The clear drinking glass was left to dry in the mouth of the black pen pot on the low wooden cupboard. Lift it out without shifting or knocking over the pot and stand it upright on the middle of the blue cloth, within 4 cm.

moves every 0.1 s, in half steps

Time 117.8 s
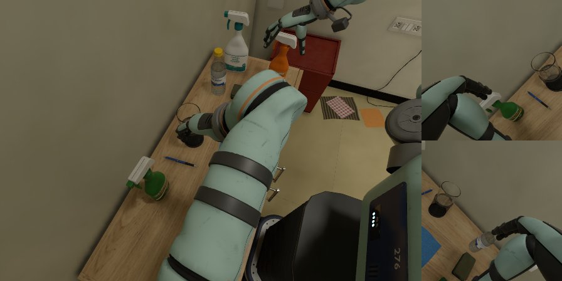C561 R548599376500600500408500539081t513490603i518589604m503590605e643554357 L495598302500600500592500461080t513510603i518411604m503410605e493565222

R502496498 L502496496
Rt500499500i500502500
Rt500493497i500508496m500505498
Rt500487493i500511494m500512494 L502498498
Rt499483489i500517488m500516489
Rt500486489i500516489m500515489
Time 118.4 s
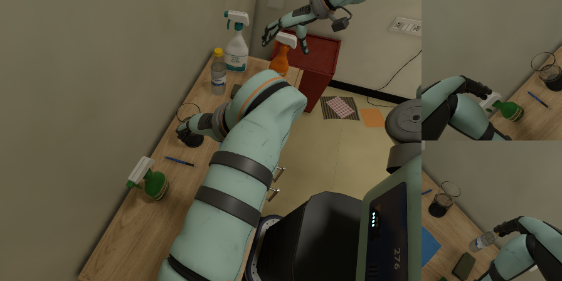C561 R548599376500600500408500539081t512478597i518599600m503600600e643554357 L495598302500600500592500461080t513510603i518411604m503410605e493565222

Rt500491492i500511491m500511491
Ri500506494
hold
Ri500499500m500499500
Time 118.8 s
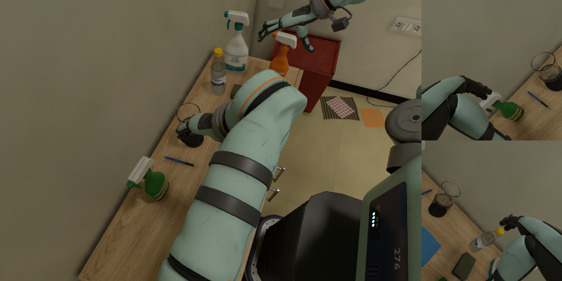C561 R548599376500600500408500539081t512469590i518609590m503611591e643554357 L495598302500600499592500461080t513510603i518411604m503410605e493565222

R484498502499508506500t500504504i500495504m500494504 L500512498504504504500
R457498511496520515500m500495504 L498534502509512509500
R439502513494528519500i500496504m500495504 L496554504513520513500
R436504507494530521500t500503502i500497503m500497503 L495566507518524514500
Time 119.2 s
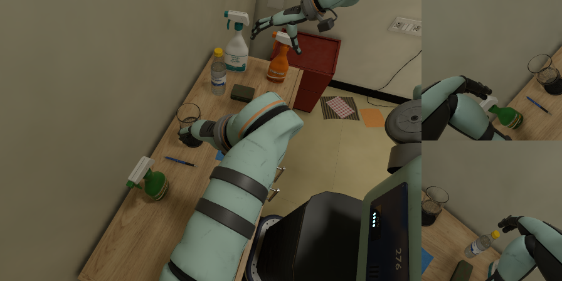C561 R540600379492600497414494551081t513473593i518605594m503605595e638556362 L495605303494600506588508454080t513510603i518411604m503410605e490573220

R439508497494532521500 L495570509520526516500
R444510488494532521500t500502501i500498501 L499570508520526516500
R450512483494530521500t500500499i500498501m500499500 L499570508522526516500
R454512481494530523500t500503502i500495502m500497501e440604559 L497570510522526518500
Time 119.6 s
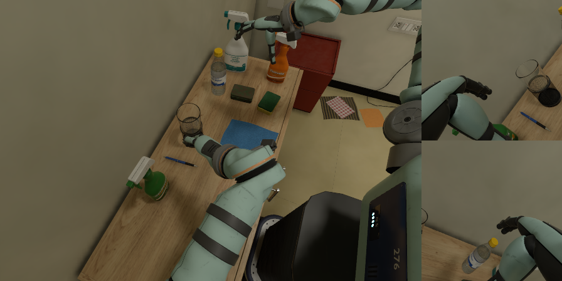C561 R527603377476597496430486570081t513475594i518602596m503603597e628570374 L493621306485596523576526440080t513510603i518411604m503410605e485593214

R455516475494532523500t500500501i500499500m500499500e435592545 L495572511520526518500
R454518467494530521500t500503502i500498501m500498501 L493570511520526518500
R456520463494530521500t500507504i500496502m500497501 L491570511520526518500
R459522460494530521500t500510505i500494503m500496502 L493570511520526516500
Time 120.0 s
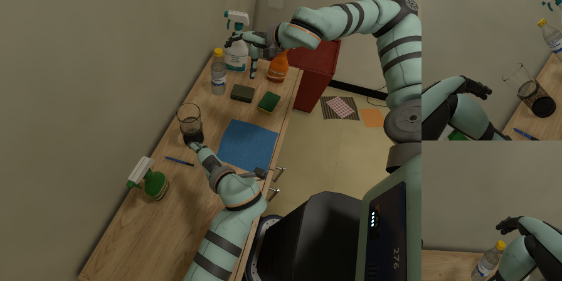C561 R516607371460592498451480585081t513478597i518599598m503601598e612586381 L492637310479589540558544431080t513510603i518411604m503410605e486611207

R468520461496526519500t500498499i500503498m500502499e438508503 L495560511520522514500
R476514466498520514500i500506497e459458494 L495546511515518512500
R483512474497516512500e468424487 L497536508511514511500
R485514477495516511500e468414481 L497534508511512509500
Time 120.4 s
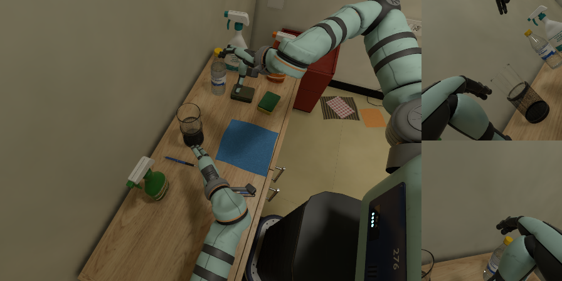C561 R509612364449586503469478592081t513477596i518602596m503602597e602580381 L490649313477582552543557430080t513510603i518411604m503410605e489621202

R485512475495516511500e459406472 L495532511511514509500
R485514475495516509500e450412465 L493534513511514509500
R485514477495518509500e445418460 L493534513511514509500
R485516475495520511500e435434457 L494536515511514509500
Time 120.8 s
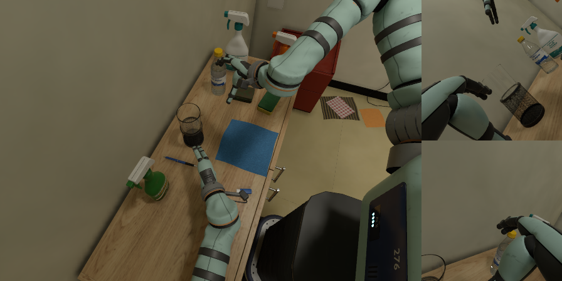C561 R505615359443582507482480596081t513476596i518602596m503603597e592561374 L489657316478576561531565430080t513510603i518411604m503410605e492629201

R482522468496524515500e416448449 L492534521513516511500
R480528462494530519500e401466444 L490530523513516511500
R478530462494532519500e402488446 L495520513
R478532462494530519500e408508452 L500504502502504502500
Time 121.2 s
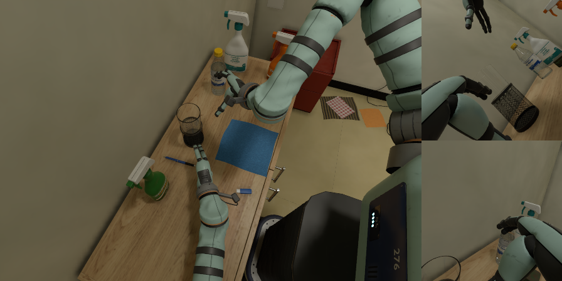C561 R500621353435574516505483598081t513476596i518602596m503603597e573553362 L487664321480570569520571433080t513510603i518411604m503410605e497637203

R482534464492530521500e415524455
R484534468492530521500e422522452
R485534475492530519500e430518445 L502496500
R486534481492530519500e438526450
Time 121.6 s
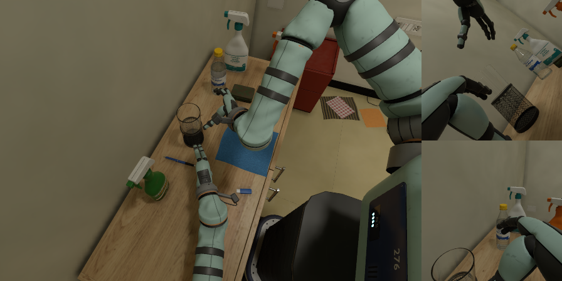C561 R496628347430566527527490596081t513476596i518602596m503603597e556556351 L487664321480570569519572433080t513510603i518411604m503410605e497637203

R487534487494530521500e447528457
R489530493494528519500e458528466
R496518496495516511500
hold
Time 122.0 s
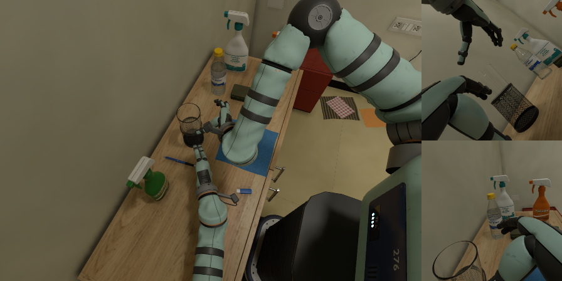C561 R493636345428557539548500588081t513476596i518602596m503603597e547561344 L487664321480570569519572433080t513510603i518411604m503410605e497638203

R504496500500500500500
hold
hold
hold
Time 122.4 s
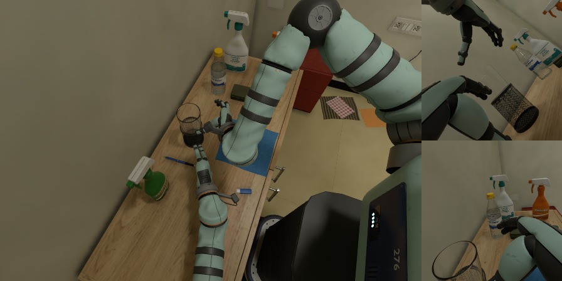C561 R493636345428557539548500588081t513476596i518602596m503603597e547561344 L487664321480570569519572433080t513510603i518411604m503410605e497638203

R502496500 L502494498
R502494500
hold
hold
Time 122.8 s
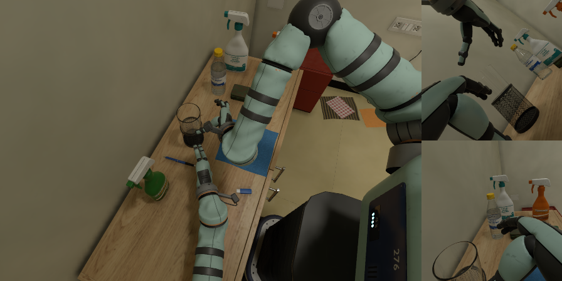C561 R493635345428557539548500588081t513476596i518602596m503603597e547561344 L487664321480570569519572433080t513510603i518411604m503410605e497637203

R500498500t500501500i500499500 L502496500
R485510510t500505503i500495503m500496503 L499498510
R466524522 L496502521
R459532529m500496504 L496502523
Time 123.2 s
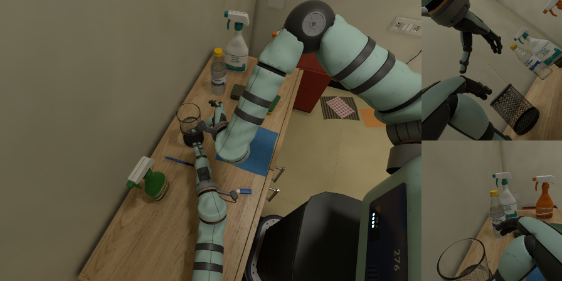C561 R488639348428557540548500588081t513480598i518598598m503599599e546564345 L487664324481570569519572433080t513510603i518411604m503410605e497638205

R459534527i500497502m500496503 L496502523
R462528522t500501501i500497502 L496500521
R468522518t500502501 L496500519500498502500
R477518513t500501500i500499500m500498500 L496500517
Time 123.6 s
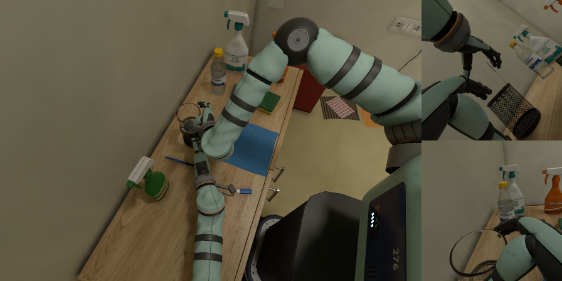C561 R479646353428558540548500588081t513482600i517595600m503596602e543572345 L485665329480570569519572433080t513510603i518411604m503410605e499638210

R483512510t500509503i500495502m500495501 L498500514
R492504505t500501500i500501500m500499500 L499498508
Rt500505502i500497502m500498501
R502496500t500501500i500499500m500501500
Rt500497499i500501500m500502500
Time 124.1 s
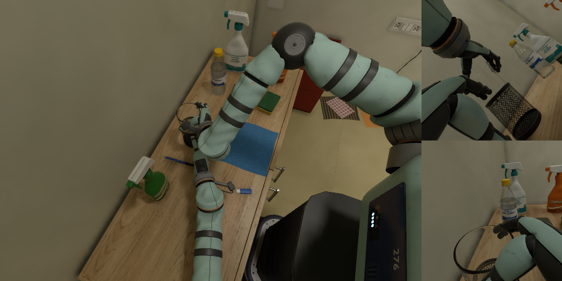C561 R478647354428557539548500588081t512487601i517592602m503593602e542575345 L485665331479569569519572433080t513510603i518411604m503410605e499639212

Rt500495498i500499501m500499501 L502496500
Ri500498502m500496503 L501498506
Ri500495503 L499498512
Ri500494503m500495502 L497498512
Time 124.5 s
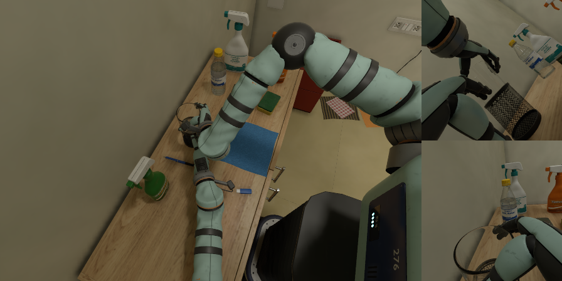C561 R478647355428557539548500588081t512483599i517592603m503591605e542575345 L484666332480569569519572433080t513510603i518411604m503410605e500639214

Ri500499500m500494500 L497498510
Rm500495500 L499498508
Rm500495500 L499498506
Rm500494501 L500498504
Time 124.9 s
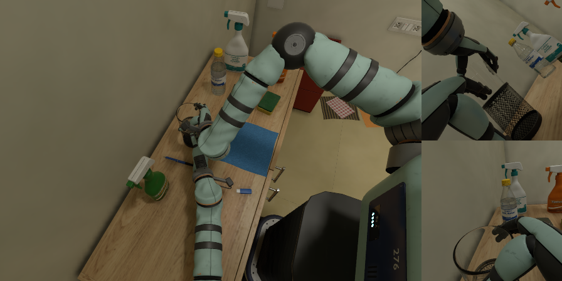C561 R478647355428557539548500588081t512482599i517590603m503585605e542575345 L484666334480570569519572433080t513510603i518411604m503410605e501639216

R502496498i500501500 L500496504
Rm500495500
Rm500496500 L502496502
Rm500500499
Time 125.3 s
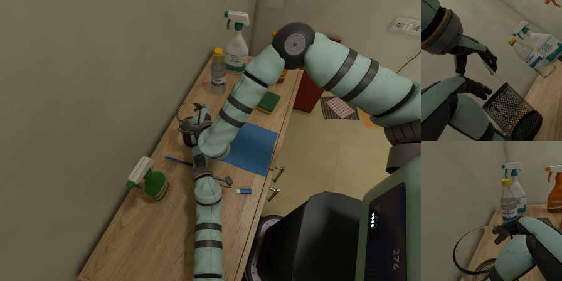C561 R478647355428557539548500588081t512482599i517592603m504580606e542575345 L483666335479569569519572433080t513510603i518411604m503411605e501639217

Rt500511504i500491503m500497500
Rt501522506i500484505m500493500 Lm500498500
Rt501531505i500478504m500489499
Rm500489499 Lm501498500
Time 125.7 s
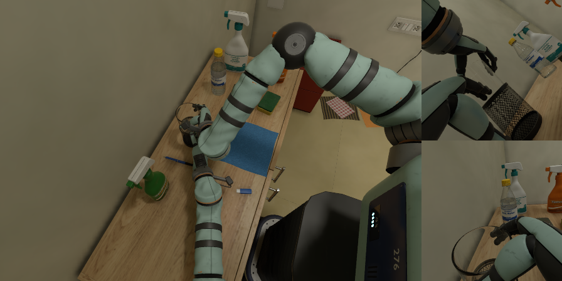C561 R478647355428557539548500588076t513493603i518584606m504578605e543575345 L483666335479569569519572433080t513510603i518411604m503412605e501640217

R500496498t500524502i499483502m500486498 Lm501497500
Rt500524502i500487502
Ri500488502
Lm501497499
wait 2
L496498498
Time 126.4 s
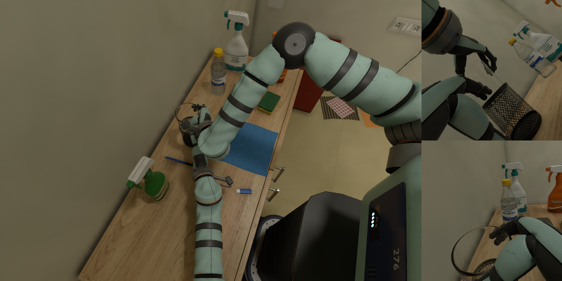C561 R477647355428557539548500588073t512493603i518581607m504578605e542575345 L483666335479569569519572433080t513510603i518411604m503411605e501640217

R502496498 L492500497m501496500
L496504496496500498500
L500504498492500499500
L502504500488500497500
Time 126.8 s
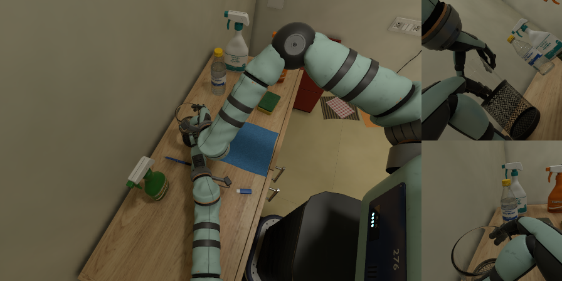C561 R477647355428557539548500588073t512493603i518581607m504578605e542575345 L482667335480571567520570432080t513510603i518411604m504410605e500638217

L502506498483500494500
L502506496479500494500
L502508496477500494500m500501500
L500510498477500492500
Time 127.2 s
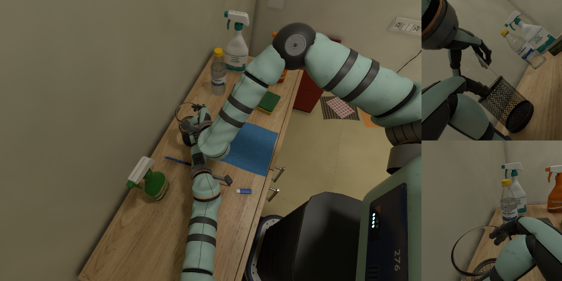C561 R477647355428557540548500588073t512493603i518581607m504578605e542575345 L483668333483580557522560423080t513510603i518409603m504403603e494627219

L500512500481500494500m500506502e485442528
L498514500485500496500i500503501m500509503e492462523
L498514502i500504502m500511504e498480516
Li499506502m500513505e500488516
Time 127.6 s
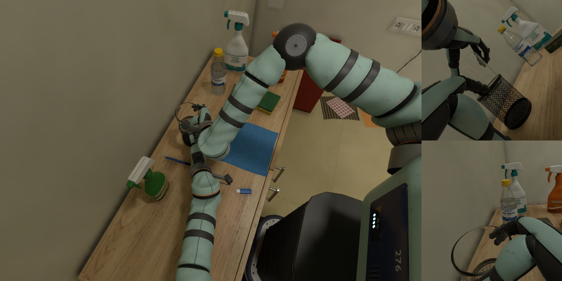C561 R477647355428557540548500588073t512494603i518581607m504578605e542575345 L483668333483583554523556421080t513511603i518407603m504402602e492621221

Lm500515505
R502496498498500498500 Li499506502m500516505
R500494500489500493500 Lm499517505
R498492502481500488500 Li499505502m499518505
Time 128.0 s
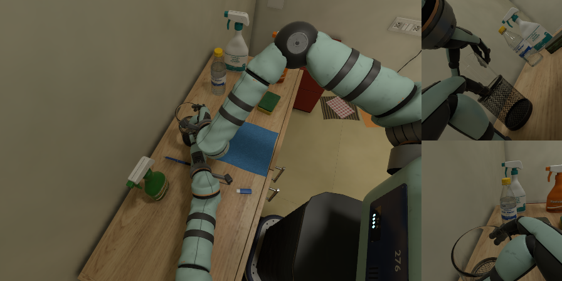C561 R477647355430561537548502587073t511494603i518581607m504578605e543575346 L483667333483582554523557421080t513511603i518413605m504403603e492621221

R498492502480500482500t502523502m500486500 Lm499520505
R496490500483498478500 Li500497499m499522505
R496488498487498477500 Li501496499m500524505
R496488498488500481500 Li501496499m500526505
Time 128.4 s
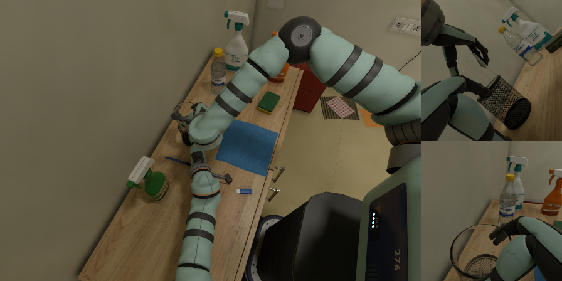C561 R477647355441575530549504587072t509494603i517580607m505577606e545574348 L483667333483582554523557421080t513510603i518413605m503401603e492621221

R500490500486502498500t506523502 Lm501528504
R504492504483502514500 Lm501530504
R506494503484502522500 Lm501531504
R506494501487504528500t510522502i499488501m498486498 Lm501533503
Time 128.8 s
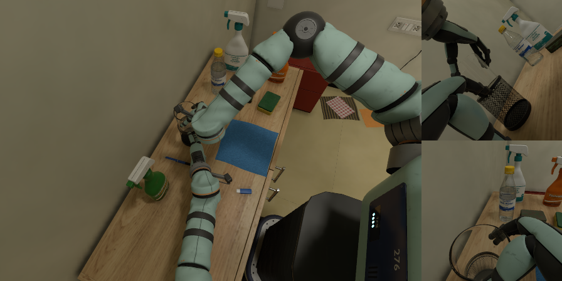C561 R477647355433571524548516586070t506496603i518579607m505578606e548574352 L483667333483583554523556421080t513511603i518412605m502402604e492621222

R508496499491504529500 Lm502534502
R506496499495504529500t513521502 Lm502535502
R506498499497504526500t515521502m498484498 Lm501536501
R506498499499502524500e502498502 Lm501537501
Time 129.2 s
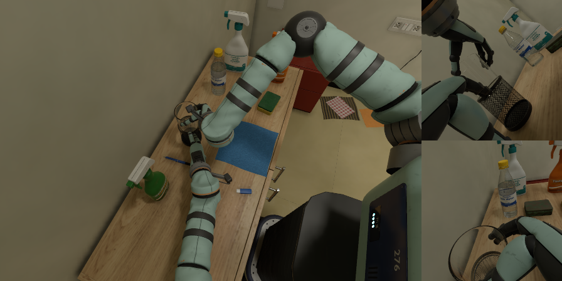C561 R478647355422556527547525585071t506495603i518579607m504579606e550575355 L483667333483582554523557421080t513511603i518412605m504403604e492620222

R506498497498502518500t517521502i498489501 Lm501538500
R504498498498502514500 Lm500539500
Rt518522502i497490501m498484499
hold
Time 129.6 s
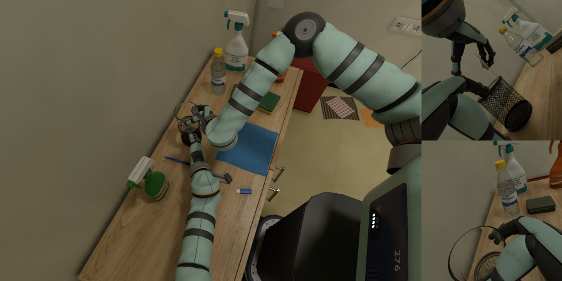C561 R478647355418550529546526585071t507495603i518579607m504579605e549575354 L483667333483582554523557421080t513511603i518412605m504405604e492620222

Rt519522501 Lm500539499
hold
hold
R502494502486500504500t519522501m497484499
R502494504476498505500 L502522498
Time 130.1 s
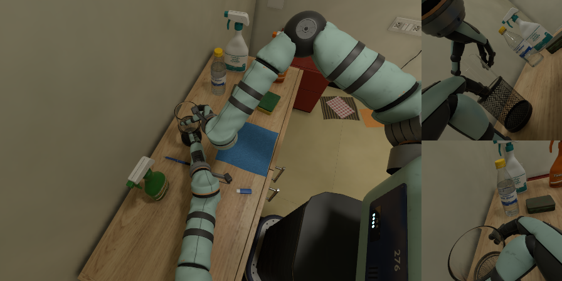C561 R478646355418551527545528584071t509495604i517579607m504579606e549575354 L483667334483582554523557421080t513510603i518412605m503406604e492620222

R502494504472498503500 L500522500
R502494502474498503500
R500496498482498502500
hold
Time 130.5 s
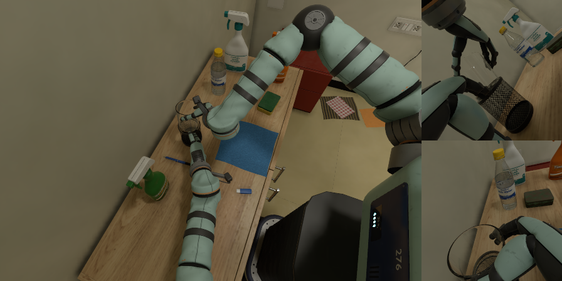C561 R479646356418554520545538581071t516496604i517581606m503580606e554575360 L483666334482582554523557421080t513510603i518412605m502408603e492621222

hold
R495498494t509519501m499482499 Li500498499m502535500
hold
Rt497525503i501482500m502480498 Li500499500
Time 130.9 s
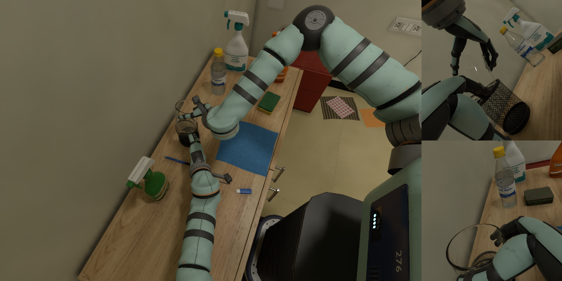C561 R478646356418554519544539581070t525496604i515580606m501577606e554575360 L482666333482582555523557421080t513510603i518413605m503409604e492621222

Rt495526503i502481500 Lm502533501
Rt494526502i502482499
Rt493527502
Rt493527502 Lm502533501
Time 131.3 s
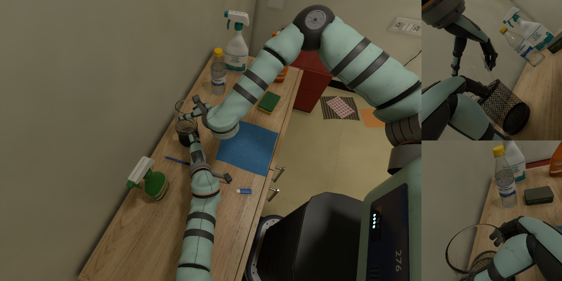C561 R478646356418554519544540580070t520495605i516579606m502576606e555575360 L482666333482582555523557421080t513510603i518411604m504408604e492621222

hold
Rt492527502i501483500m502481497
Lm501533502
Rt492527502
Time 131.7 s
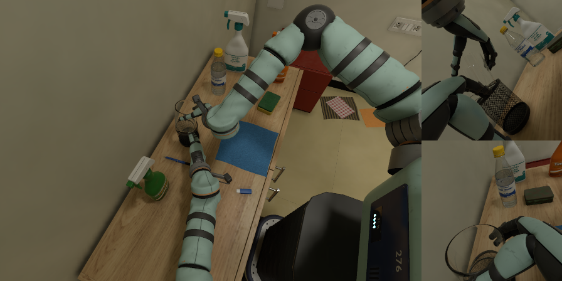C561 R478646356418553518544540580071t517494605i517578606m503576606e555575360 L482666333482582555523557421080t513511603i518411604m504407604e492621222

hold
Rt492527502 Lm500534501
hold
hold
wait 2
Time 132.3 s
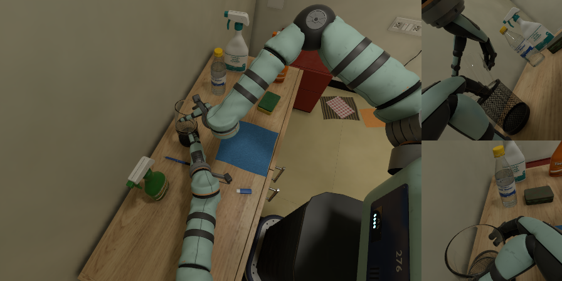C561 R478646356417553518544541580070t513494605i518578606m503576606e555575360 L482666333482582555523557421080t513511603i518411604m504407605e492621222

Lm501535500
hold
hold
hold
hold
hold
hold
Lm501535499
hold
Lm501536499
hold
hold
Lm500535499
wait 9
Lm502534500
hold
hold
hold
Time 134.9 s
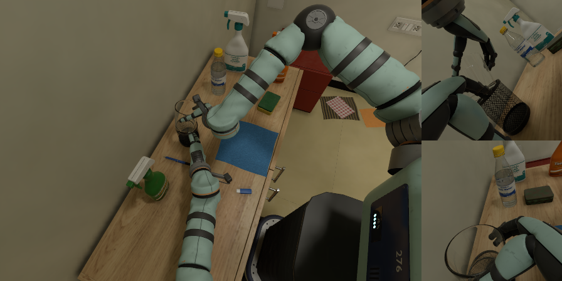C561 R478646355417553518544541580070t512494604i518578606m503576606e555575360 L482666333482582555523557421080t513511603i518411604m504408604e492621222

R498498500504500498500t498527502 L502518500494500497500
R496496496508500495500 L504510498496500498500
R493492495509500491500 L504502496496500498500
R493486491513500489500 L503498494496500498500
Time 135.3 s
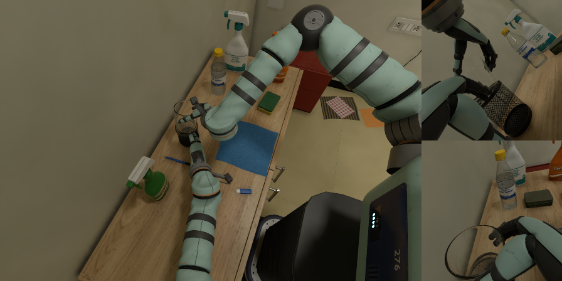C561 R478645355420556520545536582070t510494604i518577606m503576606e553574358 L482666333481581556523559422080t513511603i518411604m504425607e492622220

R495478490517500488500 L505490489m500505500
R499468490517500486500 L508480479498500500500m499479501
R503462490517500486500t502527502 L510480467m499474500
R503458490515502488500 L510482459m499481499e486484467
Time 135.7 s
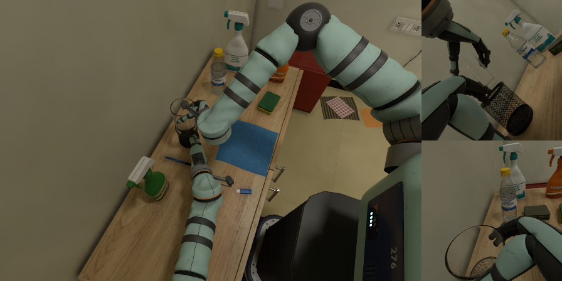C561 R477640354426561527548520585070t510494604i518577606m503576606e549569352 L483663329481582555523558422080t513510603i518411604m504421607e490619216

R505458493507504493500 L510480447m499490499e485482455
R516462496502506498500 L515478434e486482441
R542468495502510500500 L522474425e486480431
R568476493502514500500 L526468421e490478429
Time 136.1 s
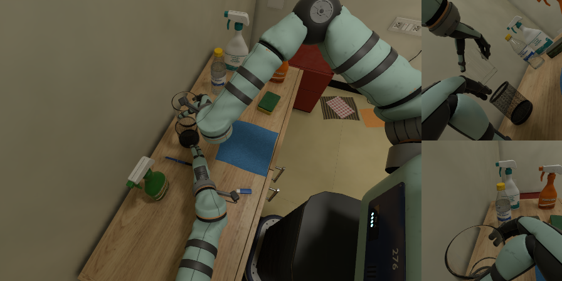C561 R481632353429562533553515583070t511494604i518577606m503576606e551562350 L486659316481582555523558422080t513510603i518411604m503411606e487615204

R587488488502516500500t502527502i499484500 L528468425e493480432
R599502483502520498500 L527470433e497480440
R603518483500522498500 L522476445e501484450
R601526481500520498500 L516480460e502486464
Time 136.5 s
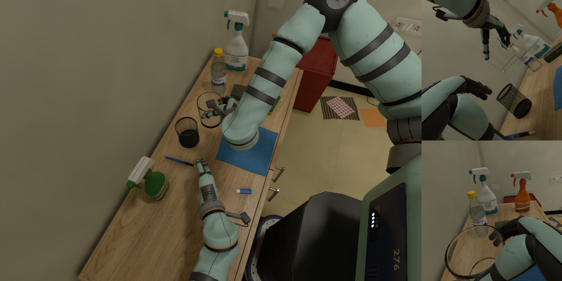C561 R502633350435562543564514576070t511494604i517577606m503575606e555558351 L492652301481582555523558422080t513510603i518411604m503411606e486610190

R600540479502520496500 L510490477e500494480
R596548477502522496500 Le499498494
R586560479502522498500
R576568478502520498500
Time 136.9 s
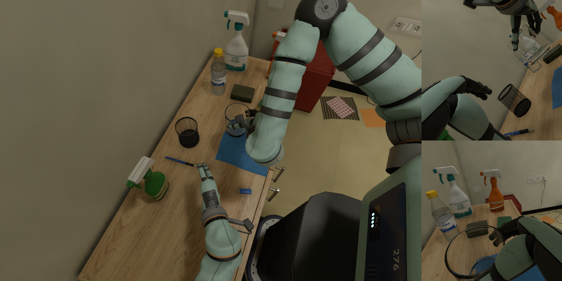C561 R522643346443563553575512565070t512494604i517577606m503575606e551564351 L493651298482582555523558422080t513510603i518411604m503411606e486609187

R560572481500514498500
R545568485500508500500
R527558491
R513544495
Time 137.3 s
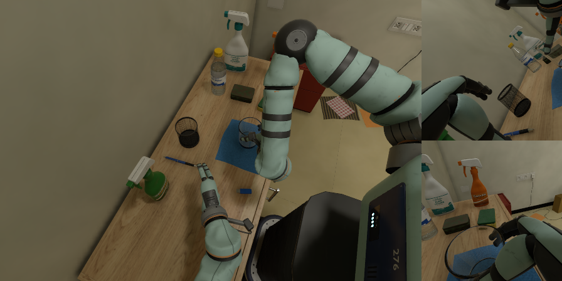C561 R532659343447562558579512560070t512494604i517577606m503575606e545577350 L493651298482582555523557422080t513510603i518411604m503411606e486609187

R506522497498500498500
hold
hold
hold
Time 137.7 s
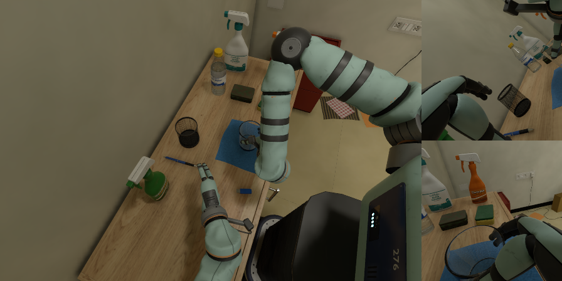C561 R532662343448563557579511560070t512494604i517577606m503575606e544580350 L493651298482582555523558422080t513510603i518411604m503411606e486609187

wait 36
Rt502527502i500483500
hold
hold
hold
hold
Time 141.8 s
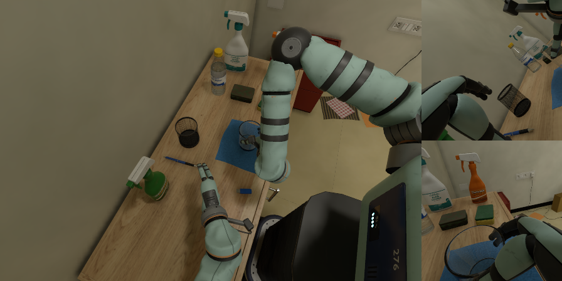C561 R532662343448563557579511560070t512494604i517577606m503575607e544580350 L493651298482582555523558422080t513510603i518411604m503411606e486609187

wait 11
Rt500527502m501483498
hold
hold
hold
R504508500502500502500
R506520499504500504500
R504522502504500504500
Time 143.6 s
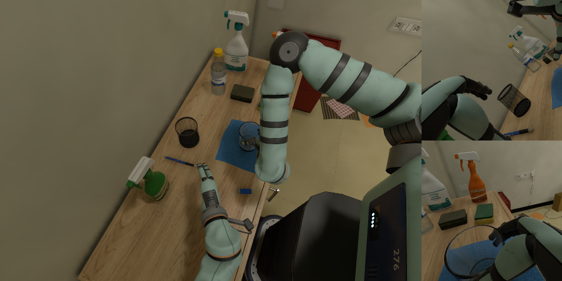C561 R533664343447562558579511560070t512494604i517577606m503575607e543583349 L493651298482582555523558422080t513510603i518411604m503411606e486609187

R504518502504502502500
R504512500504502502500
R504508500
R504504500
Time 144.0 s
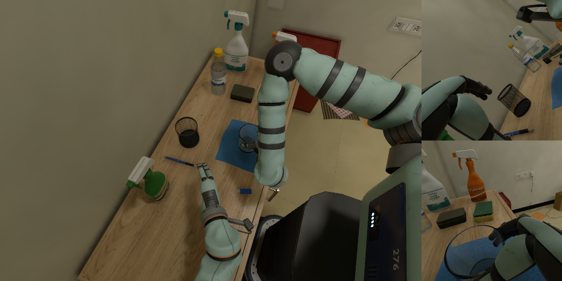C561 R533668344447560560580511560070t512494604i517577606m503575607e542587347 L493651298482582555523558422080t513510603i518411604m503411606e486609187

hold
hold
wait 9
Rt499518503i499489501m500489499
Rt500504501i500497500m500497500
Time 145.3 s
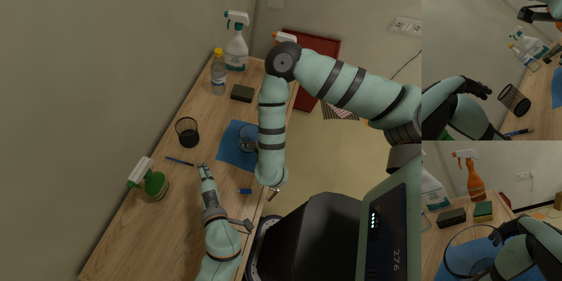C561 R533668344447560560580510560071t513492604i518577606m504575607e542587347 L493651298482582555523558422080t513510603i518411604m503411606e486609187

Rt500499500i500501500m500501500
Ri500502500m500502500
Rt500499500i500502500m500502500
Ri500502500m500502500
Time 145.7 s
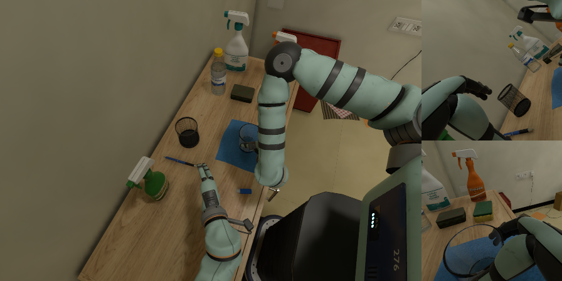C561 R533669344447560560580510560076t513490603i518579606m504577607e542587347 L493651298482582555523558422080t513510603i518411604m503411606e486609187

Rt500495497i500508499m500510499
Rt500488494i500513496m500517496
Rt499487492i500514494m500518494
Rt500493496i500510495
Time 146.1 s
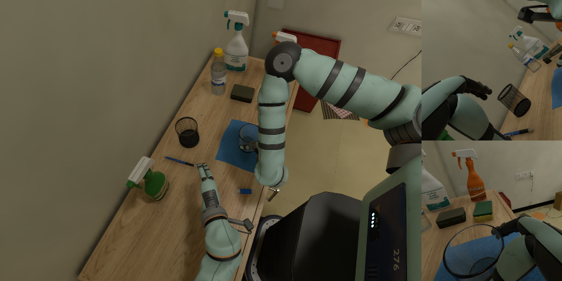C561 R533669344447560560580511560081t513479598i518591603m504595603e542587347 L493651298482582555523558422080t513510603i518411604m503411606e486609187

Rt500500499i500507496
Rt502503502i500505497
R504494498
R511486489i500503497
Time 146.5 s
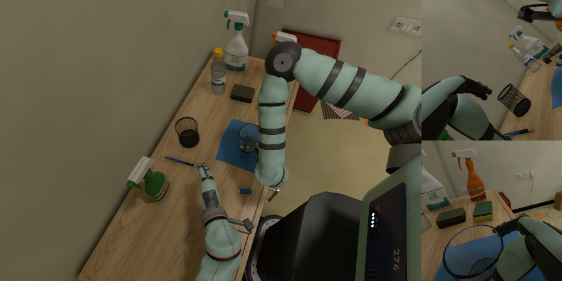C561 R533668343447560560580511560081t514481599i518594602m504598601e542587347 L493651298482582555523558422080t513510603i518411604m503411606e486609187

R520478480t499501500i500503497
R527468473i500503497
R531458466i500503497
R534448462i500503497e491468473
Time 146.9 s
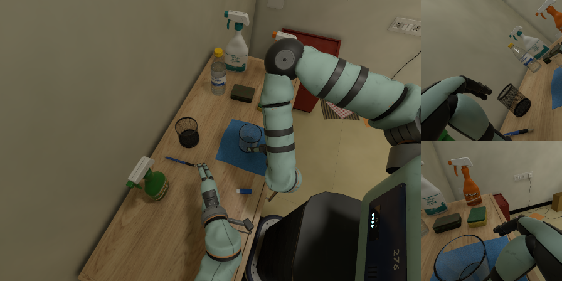C561 R539660337447560560579511560081t514482599i518594602m504598601e540583345 L493651298482582555523558422080t513510603i518411604m503411606e486609187

R534442462i500503497e491458471
R531440466i500503497e498462478
R525444473i500503497e503468488
R518452480i500503497e505474491
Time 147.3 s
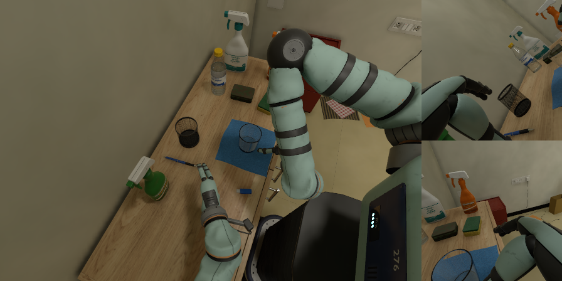C561 R545648330447560560579511560081t513482599i517594602m504598601e540575340 L493651298482582555523558422080t513510603i518411604m503411606e486609187

R515464486i500503497
R508480495i501503497
R502494500i501503497
Ri501503497
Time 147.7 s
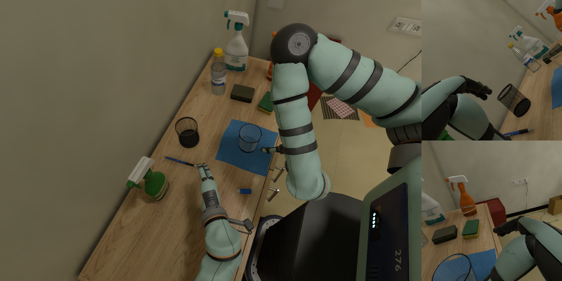C561 R546645329447560560579511560081t513482599i518594602m504598601e540572340 L493651298482582555523558422080t513510603i518411604m503411606e486609187

R502498500i500503497
Ri500503497
Ri500503497
Ri500503497
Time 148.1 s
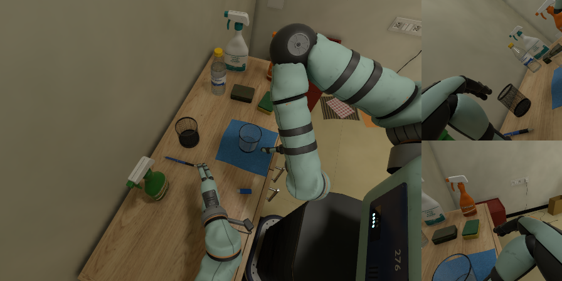C561 R546645329447560560580511560081t513482599i518594602m504598601e540572340 L493651298482582555523558422080t513510603i518411604m503411606e486609187

Ri500503497
Ri500503497
Ri500503497
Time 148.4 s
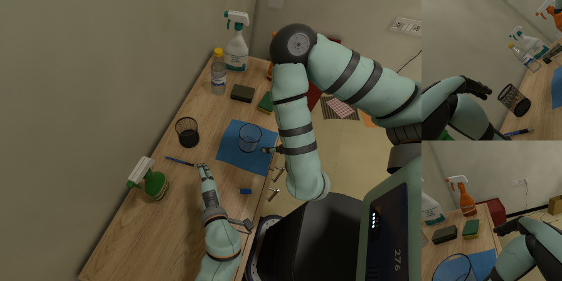C561 R546645329447560560580511560081t513482599i517594602m504598601e540572340 L493651298482582555523558422080t513510603i518411604m503411606e486609187

Ri500503497
Ri500503497
Ri500503497
Ri501503497
Ri501503497
Ri500503497
Ri500503497
Ri500503497
Ri500503497
Ri500503497
Ri500503497
Ri500503497
Ri501503497
Ri501503497
Ri501503497
Ri500503497
Ri500503497
Ri500503497
Ri500503497
Ri500503497
Ri500503497
Ri500503497
Ri500503497
Ri500503497
Ri500503497
Ri501503497
Ri501503497
Ri500503497
Ri500503497
Ri500503497
Ri500503497
Ri500503497
Ri500503497
Ri500503497
Ri501503497
Ri501503497
Ri501503497
Ri500503497
Ri500503497
Ri500503497
Ri500503497
Ri500503497
Ri500503497
Ri500503497
Ri500503497
Ri500503497
Ri500503497
Ri501503497
Ri501503497
Ri500503497
Ri500503497
Ri500503497
Ri500503497
Ri500503497
Ri500503497
Ri500503497
Ri501503497
Ri501503497
Ri501503497
done
